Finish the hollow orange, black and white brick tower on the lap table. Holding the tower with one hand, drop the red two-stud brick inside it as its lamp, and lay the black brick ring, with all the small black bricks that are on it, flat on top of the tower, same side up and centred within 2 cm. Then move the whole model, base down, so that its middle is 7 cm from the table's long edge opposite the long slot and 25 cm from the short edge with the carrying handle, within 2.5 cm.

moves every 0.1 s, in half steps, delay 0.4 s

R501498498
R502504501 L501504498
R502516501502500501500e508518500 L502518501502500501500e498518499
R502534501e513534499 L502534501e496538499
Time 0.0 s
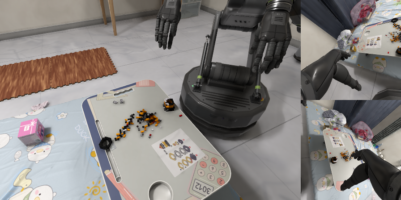C544 R521568405500600500471500404096t515488623i521606624m504606625r487607622l472604602e520518507 L585567367500600500530500595096t515512623i521394624m504394625r487393622l472396602e660554410

R501548498502500499500e519550499 L502550501e496554499
R500564500505500497500e526556497 L501556498500500500500e496556499
R503574505507500498500e518552495 L500556500e496556499
R504576509509500498500e506544493 L502548501502500501500e495558496
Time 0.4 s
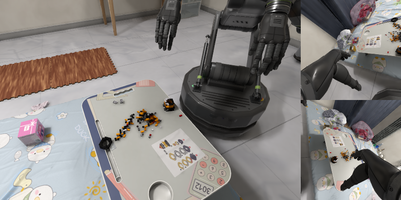C544 R521572406500600501471501404096t515488623i521606624m504606625r487607622l472604602e522521507 L585571367500600501530499595096t515512623i521394624m504394625r487393622l472396602e660558411

R504576509511500497500e498540493 L500544500e493558496
R504576509511500497500e496540491 L502546499e493558496
R506572510511500497500e496538491 L501542498e491558495
R505574512511500497500e496538491 L500542500e491558489
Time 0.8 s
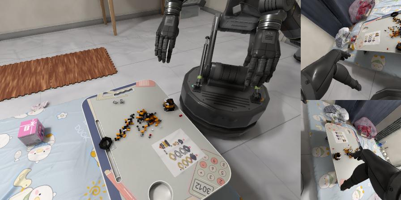C544 R521586407502600505471506405096t515488623i521606624m504606625r487607622l472604602e525532506 L585583367500600501530499595096t515512623i521394624m504394625r487393622l472396602e660569410

R504574514511500497500e496538491 L500540500e493560481
R506574516511500497500e496538491 L502540499e493560481
R506574516511500497500e496536491 L502536499498500499500e491562474
R506562514509500496500e494534492 L501528498e485562473
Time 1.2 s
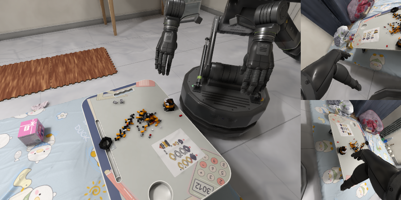C544 R522602409504599513471514405096t515488623i521606624m504606625r487607622l472604602e524540504 L585592367500600502530498595096t515512623i521394624m504394625r487393622l472396602e659581409

R504542509507500498500e493524494 L501514498498500499500e479554478
Re497512497 L501500498498500501500e484528489
hold
hold
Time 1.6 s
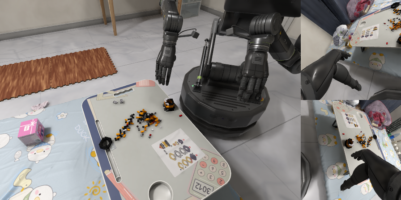C544 R523617413507598521471522407096t515488623i521606624m504606625r487607622l472604602e524547502 L585600367501600501530499595096t515512623i521394624m504394625r487393622l472396602e657594404

L501502502
hold
hold
Rm500497500
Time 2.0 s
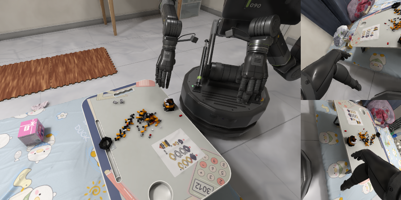C544 R523619413507597522471523407096t515488623i521606624m504606625r487607622l472604602e523549502 L585599366500600500530500596096t515512623i521394624m504394625r487393622l472396602e655597403

Ri498500500m500480498r500487501l500497502
Ri496500500m501453483r500460494l502476507
Ri495500500m502445459r502440468l506444494
Rm502462455r503451451l507440465
Ri498500500m501486468r503477455l504464454
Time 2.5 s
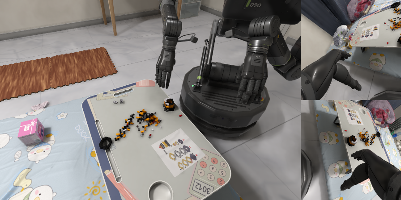C544 R523619413507597522471523407096t515488623i521606624m504599625r487603622l472604603e523549502 L585600367500600500530500595096t515512623i521394624m504394625r487393622l472396602e655597403

Rl501492468
Rl500501486
Rr500500497
Rl501500497 Lm500503500
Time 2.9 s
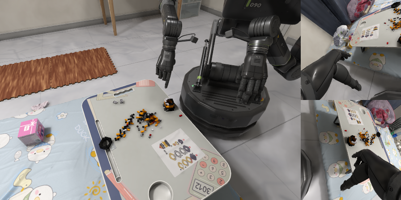C544 R523619413507597522471523407071t515488623i516604624m506544578r490540576l479538574e523549502 L585600367500600500530500595096t515512623i521394624m504394625r487393622l472396602e655597403

Li498500500m500520498r500513502l500503502
Li496500500m500547483r500540494l502524507
Li495500500m502555459r502561468l506556494
Lm502538455r503550450l507560465
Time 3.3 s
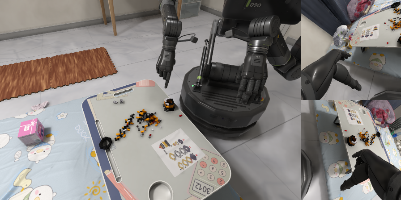C544 R523619413507597522471523407072t515488623i515606624m506544574r490540567l479539560e523549502 L585600367500600500530500595096t515512623i521394624m504394625r487393622l472396602e655597403

Li498500500m502514469r502523455l504536454
Lr501504476l501508468
Lm500500496l500499486
Rt500501500i500499500 Lt500499500i500501500r500499497
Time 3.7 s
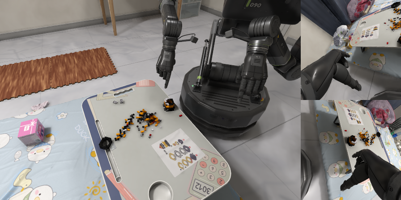C544 R523619413507597522471523407072t515488623i515606624m506544574r490540566l479539560e523549502 L585600367500600500530500596073t515512623i516395624m506454587r489456591l477453595e655597403

R501494490500498500500t500506502i500494502 L495506505500498506500t500494502i500507502l501500497
R498490477498496499500t500511501i500489501 L485516510502494515500t500489501i500512501r500500499
R499486458496492499500t500514500i500485498 L477526514502490523500t500485501i500515501
R499480446494490500500t500511498i500488496 L473528515503488528500i500512500
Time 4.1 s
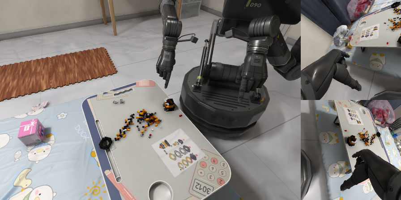C544 R523619413507597522471523407071t515488623i515605624m506544574r490540566l479539560e523549502 L585600367500600500530500595071t515512623i515395624m506456575r490460567l478461561e655597403

R503476437494490500500t500509493i500490489 L472530517502488530500t500495500i500504500
R506474433494488500500t500511486i500489484 L470530519502488530500t500496500i500502500
R511478432491486502500t501510485i501490487 L470530519502488530500t500495500i500505500m500500499r500500499l500500499
R513482433489482501500t501510489i501490494 L470528517502488530500t500501500i499500500r500499500l500499500
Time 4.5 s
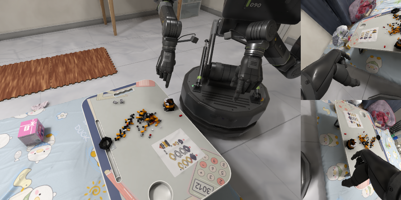C544 R523617406506598521476522405048t515503624i516588623m506544574r490540566l479539560e517553496 L580604369487599501524502597048t515497625i515411625m506456575r490460566l479461560e659597408

R517486434489480501500t501512495i501490499 L468526516501488532500t500499500i500502500r500499500e522496517
R519488433487478501500t501510498i501495500 L467524515501488532500i500498500r500500501e517496515
R523492432487478501500t501509499i501495500 L467522515502486530500m500500501e510496517
R525494432487478501500t499498499i500497499r500500499 L464522517502486530500i500499500l500501500
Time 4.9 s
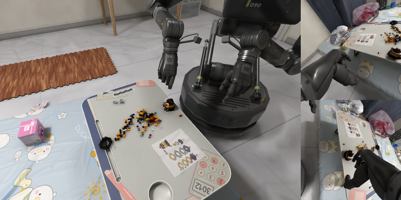C544 R524613392504599516485516402028t516516608i516575608m506544574r490540566l479539560e509560485 L573611372467594500515505599042t515493625i515415626m506456574r490460566l479461559e665596414

R525498434487478501500t499493500i500499500 L462520516502488530500
R524502436485478500500t500498500i500498500 L462518516502488530500
R520516445487482501500t501503500 L463516514502488530500
R516530457492488500500 L461516514502488530500
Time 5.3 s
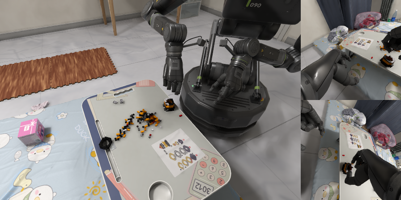C544 R528612378501600508500508400014t517526606i517567608m506544574r490540566l479539560e503566472 L565615375448585497504506600043t515493625i515414626m506456574r490460567l479461560e667596417

R511538470t500505500 L461514514503488528500
R505538481498498499500t500503499i501496498 L463512514503488526500e480498511
R503532490t500499500i500499500 L468510512502490523500e481500501
R501526496t501500500i500499500 L474508509501494519500e486504490
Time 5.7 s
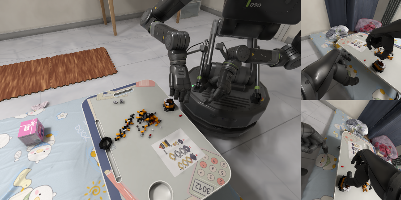C544 R532615366500600501513501401015t517525606i517566608m506544574r490540566l479539560e503572463 L556619378432573493495504600043t515493625i515414626m506456575r490460567l479461560e665595422

R501520498t501506499i501495499m501500498r500501498l500501498 L479506509500494515500e489504487
R501516498t500502500i500501500m501500500r500501500l500501500 L481504507501494513500e487504486
R501510498m500500501r500500501 L488502505501496511500e491502489
Rl500499501 L495500503
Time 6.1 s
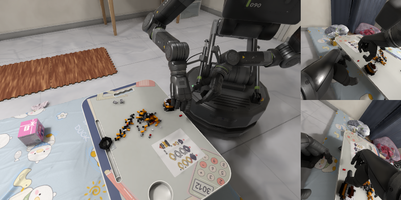C544 R533622363501600500514500401012t517527606i518564607m506544574r490540566l479539560e506575462 L549621380422561489488501599043t515493625i515414626m506456575r490460567l479461560e661594423

Rt500499501
hold
hold
hold
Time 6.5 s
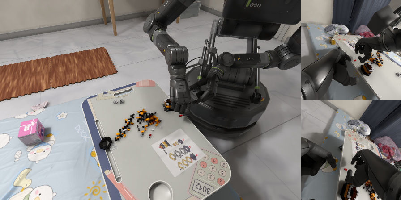C544 R533625363501600500514500401010t518529606i518565607m506544574r490540566l479539560e507576462 L546622381418556487485500599043t515493625i515414626m506456575r490460567l479461560e660595421

hold
R502496501 L502496501
R502494501
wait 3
R500518500499498502500
R498538499
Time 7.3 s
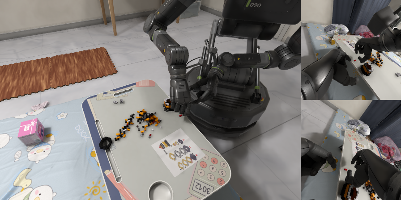C544 R533625363501600500514500401011t518529607i518565607m506544575r490540566l479539560e507576462 L546622381418556488485500599043t515493625i515414626m506456575r490460567l479461560e660595421

R500546500499498502500
R502538501
R502526501
R500514500
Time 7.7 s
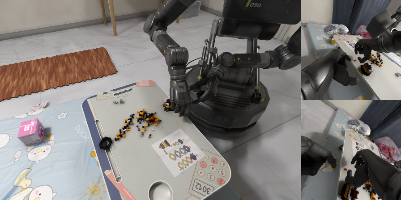C544 R532628363500600500515500401011t518529607i518565607m506544575r490540566l479539560e508577462 L546622381418556488485500599043t515493625i515414626m506456575r490460567l479461560e660595421

R499506502
hold
hold
hold
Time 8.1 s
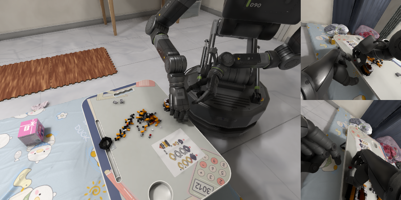C544 R532635363499600500515500401011t518529607i518565607m506544575r490540566l479539560e509578462 L546622381418556488485500599043t515493625i515414626m506456575r490460567l479461560e660595421

Rt500505500i500496501
R502500501
Ri500496501
Rt500502500i501495500
hold
Rt500501500i500495500
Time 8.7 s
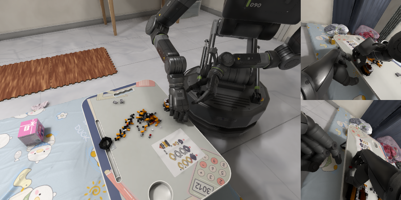C544 R532635363500600500515500401007t518531606i518563608m506544574r490540566l479539560e509578462 L546622381418556488485500599043t515493625i515414626m506456575r490460567l479461560e660595421

R501498502t500502500i500496501
Rt500503500i500496501
R500500500t500503500i501495500
Rt500503500
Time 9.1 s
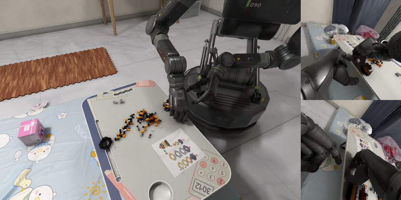C544 R532635363500600500515500401001t518534606i519558607m506544574r490540566l479539560e510578462 L546622381418556488485500599043t515493625i515414626m506456575r490460567l479461560e660595421

Rt500500499i500499499m500500499
R501500502t500503497i500497497m500500497r500500497l500501498
Ri500497498l501500497
Rt500504498i500496498m500500497r500500497l501500497
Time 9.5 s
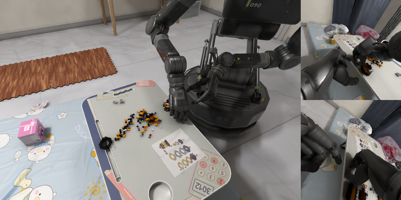C544 R532635362500600500515500401000t518536607i519554608m506543574r490540566l479539560e509578462 L546622381418556488485500599043t515493625i515414626m506456575r490460567l479461560e660595421

Rt500503499m500500497r500500497l501500497
Rm500500497
Rm500500497r500500497l500500498
R502498501
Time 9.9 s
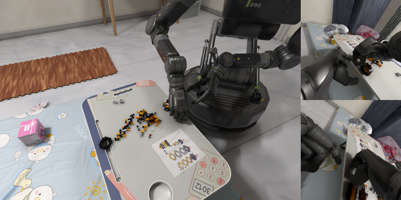C544 R532635363500600500515500401000t518537606i519554607m506544572r491540564l479539557e509578462 L546622381418556488485500599043t515493625i515414626m506456575r490460567l479461560e660595421

R502492501m500500497r499501498l500501498
R502484501
R500476500
R500470500i501496498m500501498r500501499l500501499
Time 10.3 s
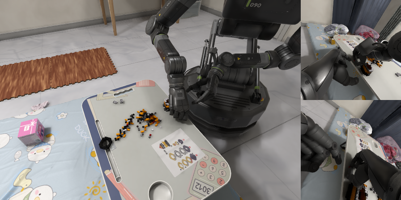C544 R532635363500600500515500401000t518537606i519554607m506544568r491540560l479539555e509578462 L546622381418556488485500599043t515493625i515414626m506456575r490460567l479461560e660595421

R499460502
R499452502
R499464502r500501499 Le501508467
L501498502e501514436
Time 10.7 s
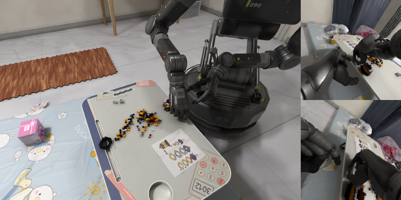C544 R532632363500600500515500401000t518536606i519554608m506544566r490541559l479540553e508577462 L546622381418556488485500599043t515493625i515414626m506456575r490460567l479461560e660595421

Le499514416
Le495510415
Le488506416
Le486502417
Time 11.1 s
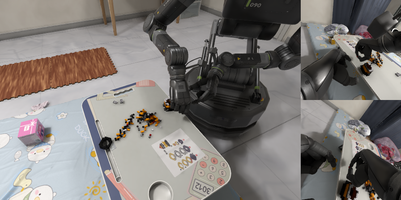C544 R532625363499600500515500401000t518536606i519554608m506545564r490542558l478541552e506575462 L546621381418556487485500599043t515493625i515414626m506456575r490460567l479461560e660596415

R499494504501500498500 L496498499e479496426
R488478511501500490500 L483498495e469494454
R477464523504500480500 L462500494e459494484
R468466533504502470500 L444502491e441494489
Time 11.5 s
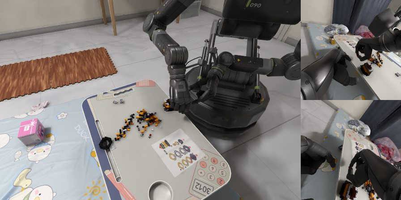C544 R532625363499600500515500401000t518536606i519554608m506545564r490542557l478541552e506576462 L546622381418556487485500599043t515493625i515414626m506456575r490460567l479461560e658598398

R464476538506502464500 L433506487e430490489
R459486541506502462500 L435512488e433488494
R460490539503502466500 L444516491e442486500
R466500532502502478500 L458518494
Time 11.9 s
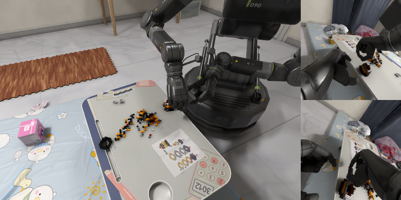C544 R529621366509600502515500401000t518536606i519554608m506545564r490542557l478541552e499567465 L541622380418556487485500599043t515493625i515414626m506456575r490460567l479461560e650596392

R478508525 L468516495
R490508514 L478512496
L486508498
hold
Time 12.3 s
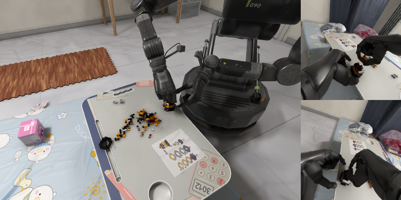C544 R522618374532595504514500401000t518536606i519554608m506545564r490542557l478541552e491552470 L528625378418556487485500599043t515493625i515414626m506456575r490460567l479461560e639594391

L498500499
hold
hold
R502498501 Lt500501500
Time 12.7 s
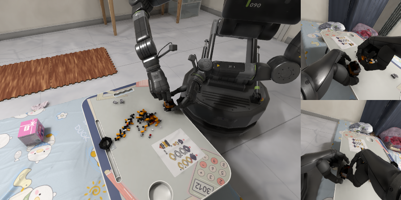C544 R520620376534594505514500401000t518536606i519554608m506545564r490542557l478541552e491551471 L524628377418556488485500599043t515493625i515414626m506456575r490460567l479461560e635593392

R504506501 Lt500495500i500505500
R506512502 Lt500490500i500511500
R506514502500502500500 Lt500490500i500511500
R504514501 Lt500490500i500512500
R504510501 Lt500491500i500512500
R504508501 Lt500495500i500502500
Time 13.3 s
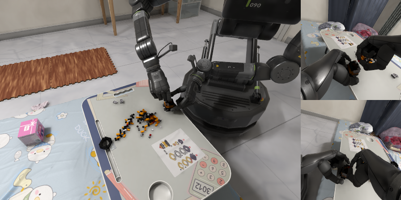C544 R520621376534594505514500401000t518536606i519554608m506545564r490542557l478541552e491552471 L524628377418556488485500599039t515490625i515417626m506456575r490460567l479461560e635593392

R503506503 Lt500498499i500504499m500500499r500500499l500500499
R501506502 Lt500495498i501507498m500500497r500500497l501500497
R502502501 Li501508498
Lt501491499i501510499m500500497r500500497l501499497
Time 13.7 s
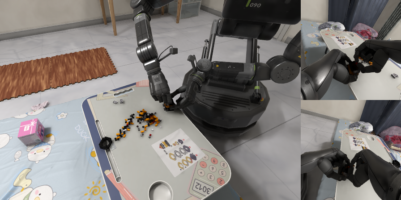C544 R521624376534594505513500401000t518536606i519554608m506545564r490542557l478541552e492554471 L524628377418556488485500599025t515482625i515427626m506456575r490460567l479461560e635593392

Li500509499m500500497r500500497l501500497
Lm500500497r500500497l500500498
Lm500500497r500500497l500500498
Rt500502500i500498499
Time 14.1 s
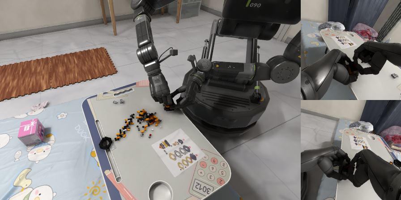C544 R521625376534594505513500401000t518536606i519554608m506545564r490542557l478541552e493554471 L524628377418556488485500599025t515483624i515429625m506456572r490460564l479461557e635593392

Rt500501500i500499500 Lt500492499m500500497r500499498l500499498
Rt500499500i500501500
Rt500498500i500502500
Rt500496500i500504500m500500501 Lm500500498r499499499l500499499
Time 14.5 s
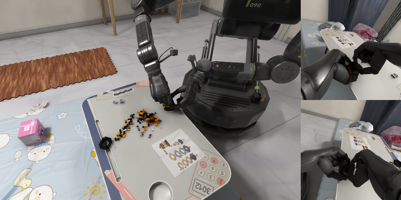C544 R521625376534594505513500401000t518536606i519554608m506545564r490542557l478541552e493554471 L524628377418556488485500599025t515482624i515429626m506456568r490460560l479461554e635593392

Rt500495501i499507500m500499505r500500502l500500503
Rt500498500m500500506r500497504l500499503
Rm500500506r500499506
R498486499m500500505r500499504l500500502
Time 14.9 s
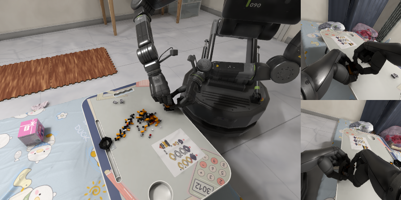C544 R521625376534594505513500401000t518535606i519555608m506545564r490542557l478541552e493554471 L524628377418556488485500599025t515482624i514429626m506456566r490459559l479460553e635593392

R490466497m500499504r500501503l500500502
R471456484499504502500m500500502r500500502
R446462464499508502500m500500501r500500502l500500502
R426476446499514502500
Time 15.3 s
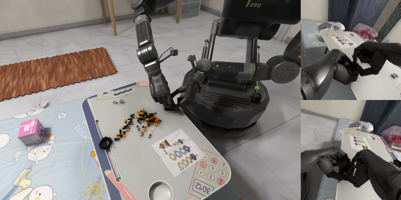C544 R521625376534594505513500401005t518533606i518561608m506544571r490540562l478540555e492554471 L524628377418556488485500599025t515482624i514429626m506456564r490458558l478459552e635593392

R415488434499516502500r500500501
R413498432499518502500l501499502
R413500432499518502500
R411500431499518502500l501499501
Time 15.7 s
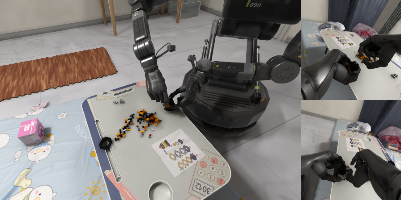C544 R513618371533594503509500400005t518533606i518561608m506544574r490540565l478540558e489551467 L524628377418556488485500599025t515482624i514429626m506456564r490458558l478459552e635593392

R413500432499518502500
R415500432499518502500
R413500432499518504500
R415500432499518504500
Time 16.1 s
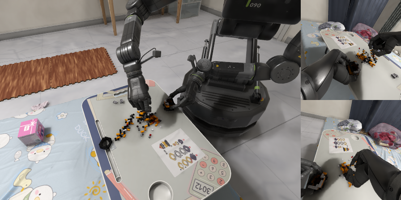C544 R495618357533594499497500400005t518533606i518561608m506544574r490540566l479539560e487557456 L524628377418556488485500599025t515482624i514429626m506456564r490458558l478459552e635593392

R418500435499518504500
R427498442499516502500
R439498452499512504500
R453498462499510504500
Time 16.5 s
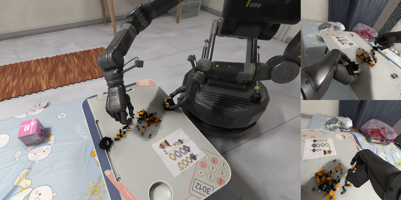C544 R477618343532595495485500401005t518533606i518561608m506544574r490540566l479539560e488563441 L524628377418556488485500599025t515482624i514429626m506456564r490458558l478459552e635593392

R464498471499508502500
R478498483
hold
hold
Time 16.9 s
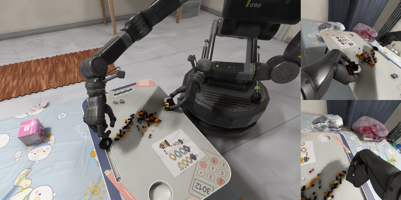C544 R463619332530595492475500403005t518533606i518562608m506544574r490540566l479539560e489564427 L524628377418556488485500599025t515482624i514429626m506456564r490458558l478459552e635593392

hold
hold
Rt500499502i499502502
Rt501492510i498510511
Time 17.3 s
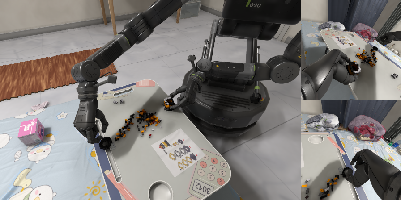C544 R459619328530595491472500404005t518533606i518561608m506544574r490540566l479539560e489564423 L524628377418556488485500599025t515482624i514429626m506456564r490458558l478459552e635593392

Rt501478517i497526517
Rt501465515i497535512 Lt499492499i502509498r500499499
Rt498467507i500529504
Rt497477500
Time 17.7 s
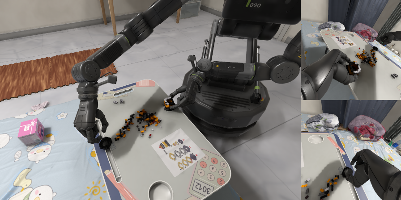C544 R459619328530595491472499404007t518532608i518563610m506544574r490540566l479539560e489564423 L524628377418556488485500599025t515482624i514429626m506456564r490458558l478459552e635593392

Rt497490498i501507498
Rt498496499
hold
Ri500503499
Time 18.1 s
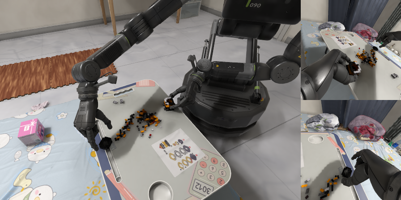C544 R459619328530595491472499404063t517494625i515602625m506544574r490540566l479539560e489564423 L524628377418556488485500599025t515483624i515429626m506456564r490458557l478459552e635593392

R502498501t500504501i500497500
R499506502499502502500t500509501i499491500
R499516502t500512501i500489500
R501524502498504501500t500513500
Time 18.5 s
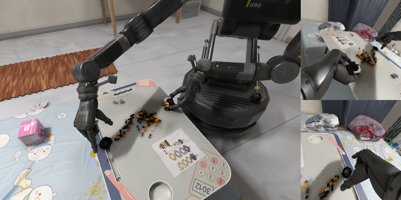C544 R459619328530595491472499404070t515488623i515602625m506544574r490540566l479539560e489564423 L524628377418556488485500599025t515483624i515429626m506456564r490458557l478459552e635593392

R502526501t500512500i500492499
R501526502t500506500i500495500
R500520500i500498500
R502516501t500507500i500494500m500500499r500500499l500500499
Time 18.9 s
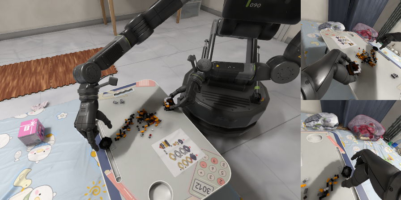C544 R459622329529595490471498404051t515501624i515590625m506544574r490540566l479539560e490565423 L524628377418556488485500599025t515483624i515429626m506456564r490458557l478459552e635593392

R502512501t500503500i500498500m500500501r499500500l499500500
R501508502t500504500i500495500m499500500l500500499
R502504501t500499500i500502500m500500501r500500501l500500501
R502504501 Lt501491499
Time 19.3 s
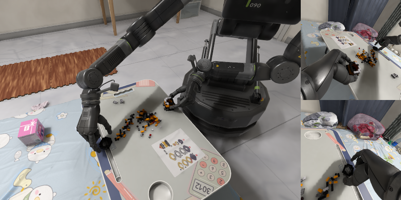C544 R459628328529595489470498405041t515508624i515585625m506544574r490540566l479539559e492567421 L524628377418556488485500599025t515483624i515429626m506456564r490458557l478459552e635593392

R502504501
Rt500499500
hold
R501500502
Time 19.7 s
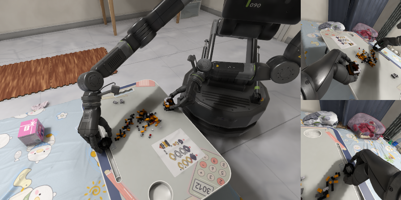C544 R459630329529595489470498405038t515510624i515583625m506544574r490540566l478539560e492567420 L524628377418556488485500599025t515483624i515429626m506456564r490458557l478459552e635593392

hold
Rt499501500i500498500
Rt499506500i500493500
R504500501502500499500t499512500i500488500
Ri500488500
R502500499502498501500t499510500i500488500
Rt499499500i500498500
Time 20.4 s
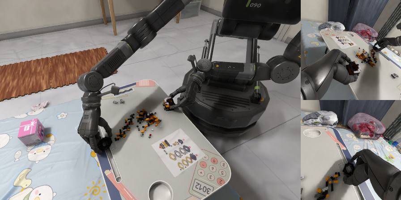C544 R459630329529595489470498405038t516510624i515583625m506544574r490540566l478539560e492567420 L524628377418556488485500599025t515483625i515429626m506456564r490458557l478459552e635593392

Rt499503499i501497499m500500499r500500499l501500499
Rt499508498i501494498m500500497r500500497l501500497
hold
Rt499510499i500493499m500500497r500500497l501500497
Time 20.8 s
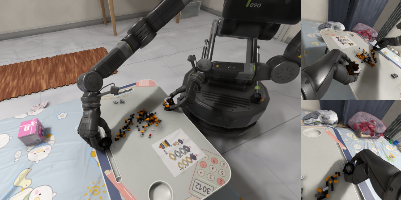C544 R459630328529595491471500404026t516517625i515572626m506544574r490540566l478539560e492567419 L524628377418556488485500599025t515483625i515429626m506456564r490458557l478459552e635593392

Rm500500497r500500497l501500497
Rt500509499i501492499m500500497r500500497
R501496502m500500497r500500497l500500498
R503486503m500500497r500500497l500500498
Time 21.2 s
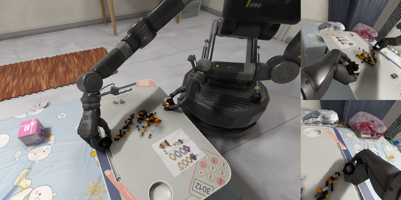C544 R459630328529595491471500404025t516517624i515571625m506544572r490540564l479539557e492567419 L524628377418556488485500599025t515483625i515429626m506456564r490458557l478459552e635593392

R503474503t500506499i501494499m500500497l500500498
R507458504t499504500i500496500r500501499l500501499
R515450513t500504500r499502500
R536452527500494500500i500496499m500500501l500501501
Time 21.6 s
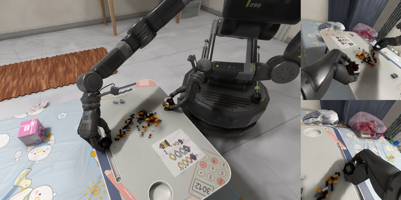C544 R459630329529595491471500404025t516518624i515571625m507544568r490540560l479539554e492567420 L524628377418556488485500599025t515483625i515429626m506456564r490458557l478459552e635593392

R558462545500488500500m500500502r500501501
R575474559500484500500
R585484566501482498500t501507499i501494499e491482585
R589488567499482498500t501508499m500500499r500500499
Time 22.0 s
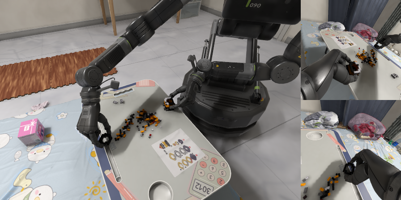C544 R461622330529595491471500404026t515517624i515572626m507544566r490541559l479540553e489565427 L524628377418556488485500599025t515483625i515429626m506456564r490458557l478459552e635593392

R593490570499482498500i501493499m500501498l500500499
R591488569500482500500t500509499i501492499r499501498
R591488569500482500500m500501498l500501498
R591488567501482498500m500500498r500501498
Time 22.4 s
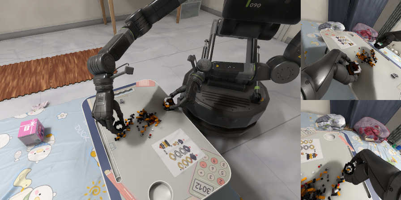C544 R476618342529595494482500402025t516518624i515572625m507544567r490542560l479541554e487561444 L524628377418556488485500599025t515483625i515429626m506456564r490458557l478459552e635593392

R593490570501482498500m500500498r500501498
R591488569500482500500
R587490566500482500500
R581490560501484498500
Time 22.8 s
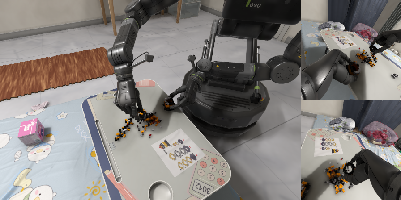C544 R494616356530595498494499400025t515518624i515572625m507545565r490542558l478541552e487554459 L524628377418556488485500599025t515483625i515429626m506456564r490458557l478459552e635593392

R568494553501486498500
R549508539502490501500
R535520524502494501500t501506499i500493499
R518524511t501503499i500496499m500500501r500499501
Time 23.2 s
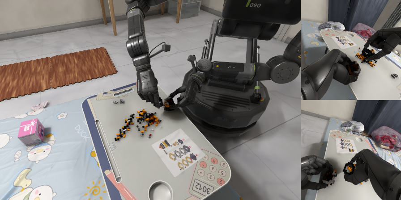C544 R512614370530595501507499400025t515518624i515572625m507545563r490543556l478542551e487547468 L524628377418556488485500599025t515483625i515429626m506456564r490458557l478459552e635593392

R507518504m500499503r500499502l501499502
Rr500499503
R500502500t500505500m500499503l501499502
R500498500
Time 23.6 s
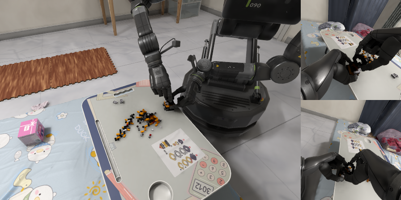C544 R521617377530595504513500401025t516518624i515572625m507545563r490543556l478542551e490548472 L524628377418556488485500599025t515483625i515429626m506456564r490458557l478459552e635593392

Rt500506500i501495500m500500501l500500501 Lt502491499i500508499
Rt500504500i501496500
R502500501
R500506500r500500501
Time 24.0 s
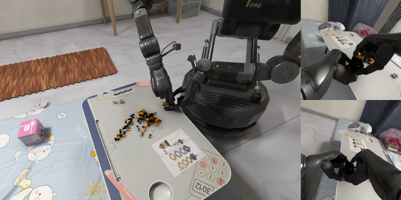C544 R521619377530595504513500401026t516517624i515572625m507544567r490542559l479540554e490549471 L524628377418556488485500599025t515483625i515429626m506456564r490458557l478459552e635593392

R500508500498498499500
R500504500
R502502501500500500500 Lt499492499
hold
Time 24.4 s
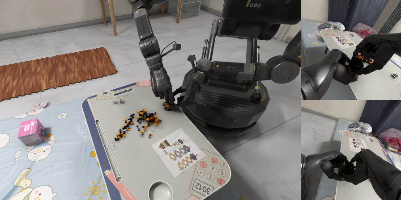C544 R522619377530595504513500401026t516517625i515572626m506544567r490542560l478540554e490549471 L524628377418556488485500599025t516482625i515429626m506456564r490458557l478459552e635593392

R499500502
hold
hold
hold
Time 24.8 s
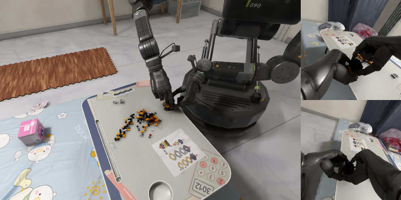C544 R521621377530595504513500401026t516517625i515572626m506544567r490542560l478540555e490550471 L524628377418556488485500599025t516483625i515429626m506456564r490458557l478459552e635593392

R502498501
hold
R502500501
hold
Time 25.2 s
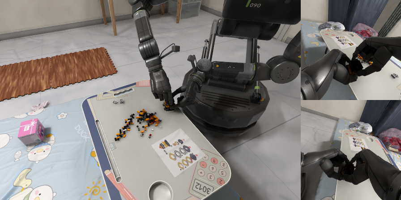C544 R521621377530595504513500401026t516517625i515572626m506544567r490542560l478540555e490549471 L524628377418556488485500599025t515482625i515429626m506456564r490458557l478459552e635593392

R502496501
R502496501
hold
hold
hold
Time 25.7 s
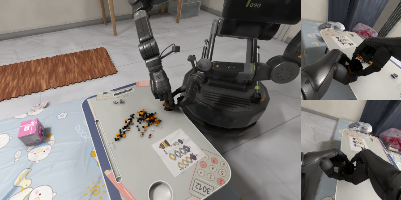C544 R521621377530595504513500401026t516517625i515572626m506544567r490542560l478540555e490550471 L524628377418556488485500599025t515482625i515429626m506456564r490458557l478459552e635593392

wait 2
Rt500502500i500498500
Rt500499500i500501500
Rt500499500i500501500
Rt500498500i500502500
Rt500497500i500502500
Rt500495500i500505500
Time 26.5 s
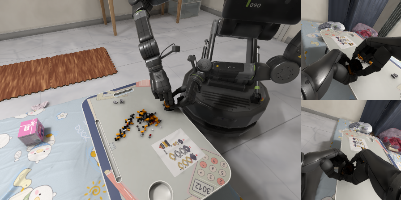C544 R521621377530595504513500401026t516517625i515573626m506544567r490542560l478540555e490550471 L524628377418556488485500599025t515482625i515429626m506456564r490458557l478459552e635593392

Ri500507500m500500503r500500502l500500502
Rt499499500m500500505
Rm500500505r500500502
Rm500500504r500500502l500500502
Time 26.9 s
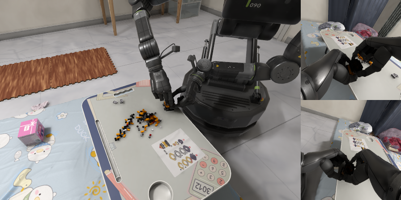C544 R521621377530595504513500401031t516513625i515576626m506544567r490542560l478540555e490550471 L524628377418556488485500599025t515482625i515429626m506456564r490458557l478459552e635593392

R498490499r500500502
R496480499
R489466501r500499501
R482458503r500499501l501499501
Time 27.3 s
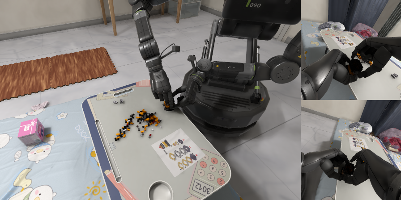C544 R521621377530595504513500401035t515512625i515581626m506543573r490542563l478540557e490550471 L524628377418556488485500599025t515482625i515429626m506456564r490458557l478459552e635593392

R468452510
R454452516r500499501
R441460525l500500501
R433470533
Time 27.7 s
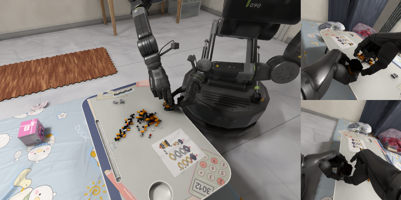C544 R519616377530595504513500401035t515512625i515581626m506543574r490541565l478540558e488545471 L524628377418556488485500599025t515482625i515429626m506456564r490458557l478459552e635593392

R434476533
R444480528
R459484520
R469488514
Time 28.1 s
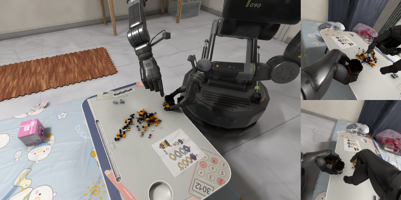C544 R508608381530595504513500401035t515512625i515581626m506543574r490540566l478539559e489539477 L524628377418556488485500599025t515482625i515429626m506456564r490458557l478459552e635593392

R483492510
hold
hold
hold
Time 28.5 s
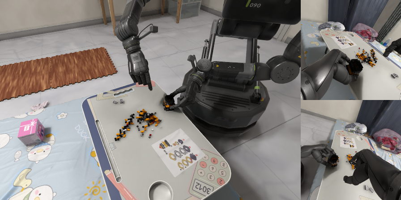C544 R498605386530595504513499401035t515512625i515581626m506543574r490540566l478539560e493540481 L524628377418556488485500599025t515482625i515429626m506456564r490458557l478459552e635593392

L499490498t500489498i502511497
L495484495t500484497i503516496
L491480487m500499499
L488482482t501483497r500499499l500499499
L485490479t501484497
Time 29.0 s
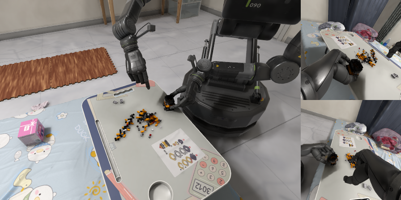C544 R497605386530595504513500401035t515512625i515581626m506543574r490540566l478539560e493540481 L524628377418556488485500599025t515482625i515429626m506456564r490458557l478459552e635593391

L485500479
L488508482
L493510488t503485498r500500499
L496510493
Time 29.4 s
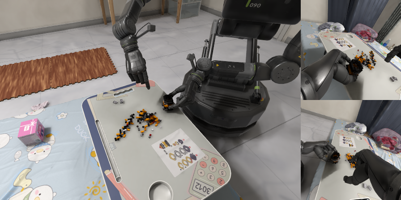C544 R497605386530595504513500401035t515512625i515581626m506543574r490540566l478539560e493540481 L521625374418556488485500599025t514482624i516429626m506455563r490457557l478458551e633592390

L497506497
Lt502484497i501515496
hold
L502498501
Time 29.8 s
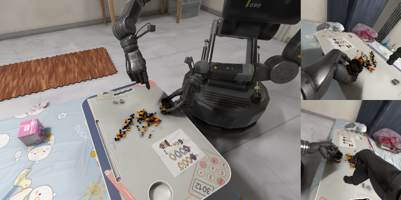C544 R497605386530595504513500401035t515512625i515581626m506543574r490540566l478539560e493540481 L519627371418556488485500599025t515482625i516429626m506455563r490457556l478458551e631591389

hold
hold
Lt501492499i501508499
Lt499500500i500501500
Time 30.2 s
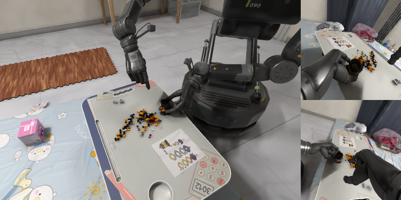C544 R497605386530595504513500401035t515512625i515581626m506543574r490540566l478539560e493540481 L519628370418556488485500599025t515482625i515429625m506455563r490457556l478458551e631591389

Lt500501500i500499500
Lt500501500i500499500
Lt500502500i500498500
Lt500503500i500498500
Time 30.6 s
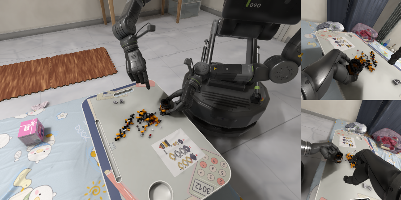C544 R497605386530595504513500401035t515512625i515581626m506543574r490540566l478539560e493540481 L519628370418556488485500599026t515483625i515429626m506455563r490457556l478458551e631591389

Lt500507500i500490500m500501504r500502503l500501503
Lt500505500m500500506r500503504
Lt500502500m500500506r500500505l501502506
Lm500500506r500501503l500501503
L504494501m500501505r500500502l500500503
L512490501r500500502l500500502
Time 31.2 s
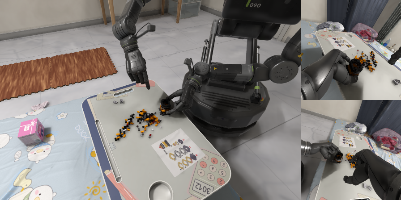C544 R497605386530595504513500401035t515512625i515581626m506543574r490540566l478539560e493540481 L519628370418556488485500599035t515489625i515421626m506456565r490458558l478459552e631591389

L524482505r500500502
L534474505m500500501r500500502e532510490
L544462506r500500502l501500501e541512489
L550450506r500500502e547512488
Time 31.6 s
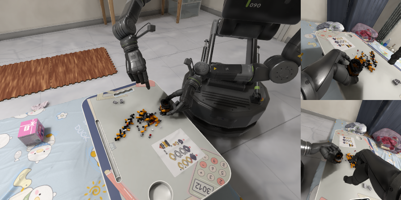C544 R497605386530595504513500401035t515512625i515581626m506543574r490540566l478539560e493540481 L519628370418556488485500599038t515490625i515417626m506456573r490459562l478460557e632592389

L554438509e548510493
L552426508l500501501e541508493
L546426507e533506495
L536440506e522504496
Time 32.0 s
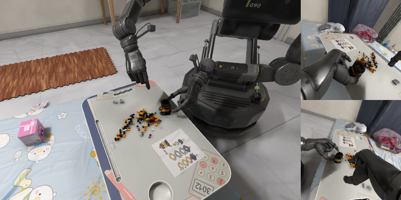C544 R497605386530595504513500401035t515512625i515581626m506543574r490540566l478539560e493540481 L527622371418556488485500599038t515490625i515417626m506456574r490459565l478460559e640594387

L524460505
L512478503
hold
hold
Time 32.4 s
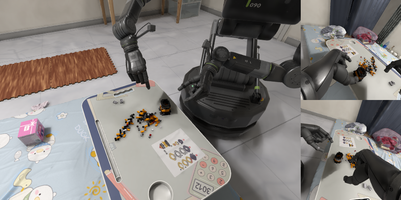C544 R497605386530595504513500401035t515512625i515581626m506543574r490540566l478539560e493540481 L537608373418556488485500599038t515490625i515417626m506456574r490459566l478461560e648595386

L500498500
hold
hold
hold
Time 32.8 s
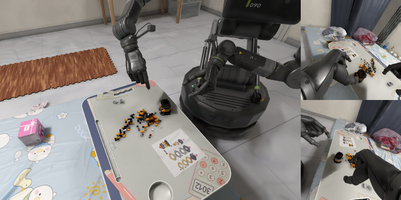C544 R497605386530595504513500401035t515512625i515581626m506543574r490540566l478539560e493540481 L539605373418556488485500599038t515490625i515417626m506456574r490459566l478461560e649596386

hold
hold
hold
hold
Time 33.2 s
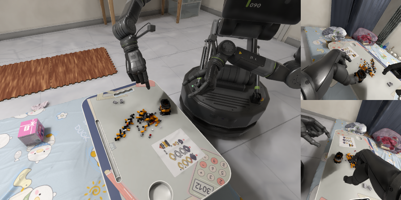C544 R497605386530595504513500401035t515512625i515581626m506543574r490540566l478539560e493540481 L538605373418556488485500599038t515490625i515417626m506456574r490459566l478461560e649596386

hold
hold
hold
hold
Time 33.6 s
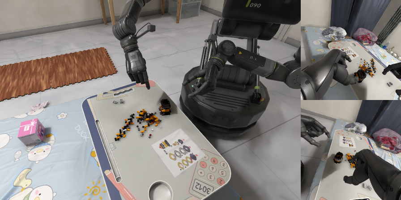C544 R497605386530595504513500401035t515512625i515581626m506543574r490540566l478539560e493540481 L538605373418556488485500599038t515490625i515417626m506456574r490459566l478461560e649596386

done
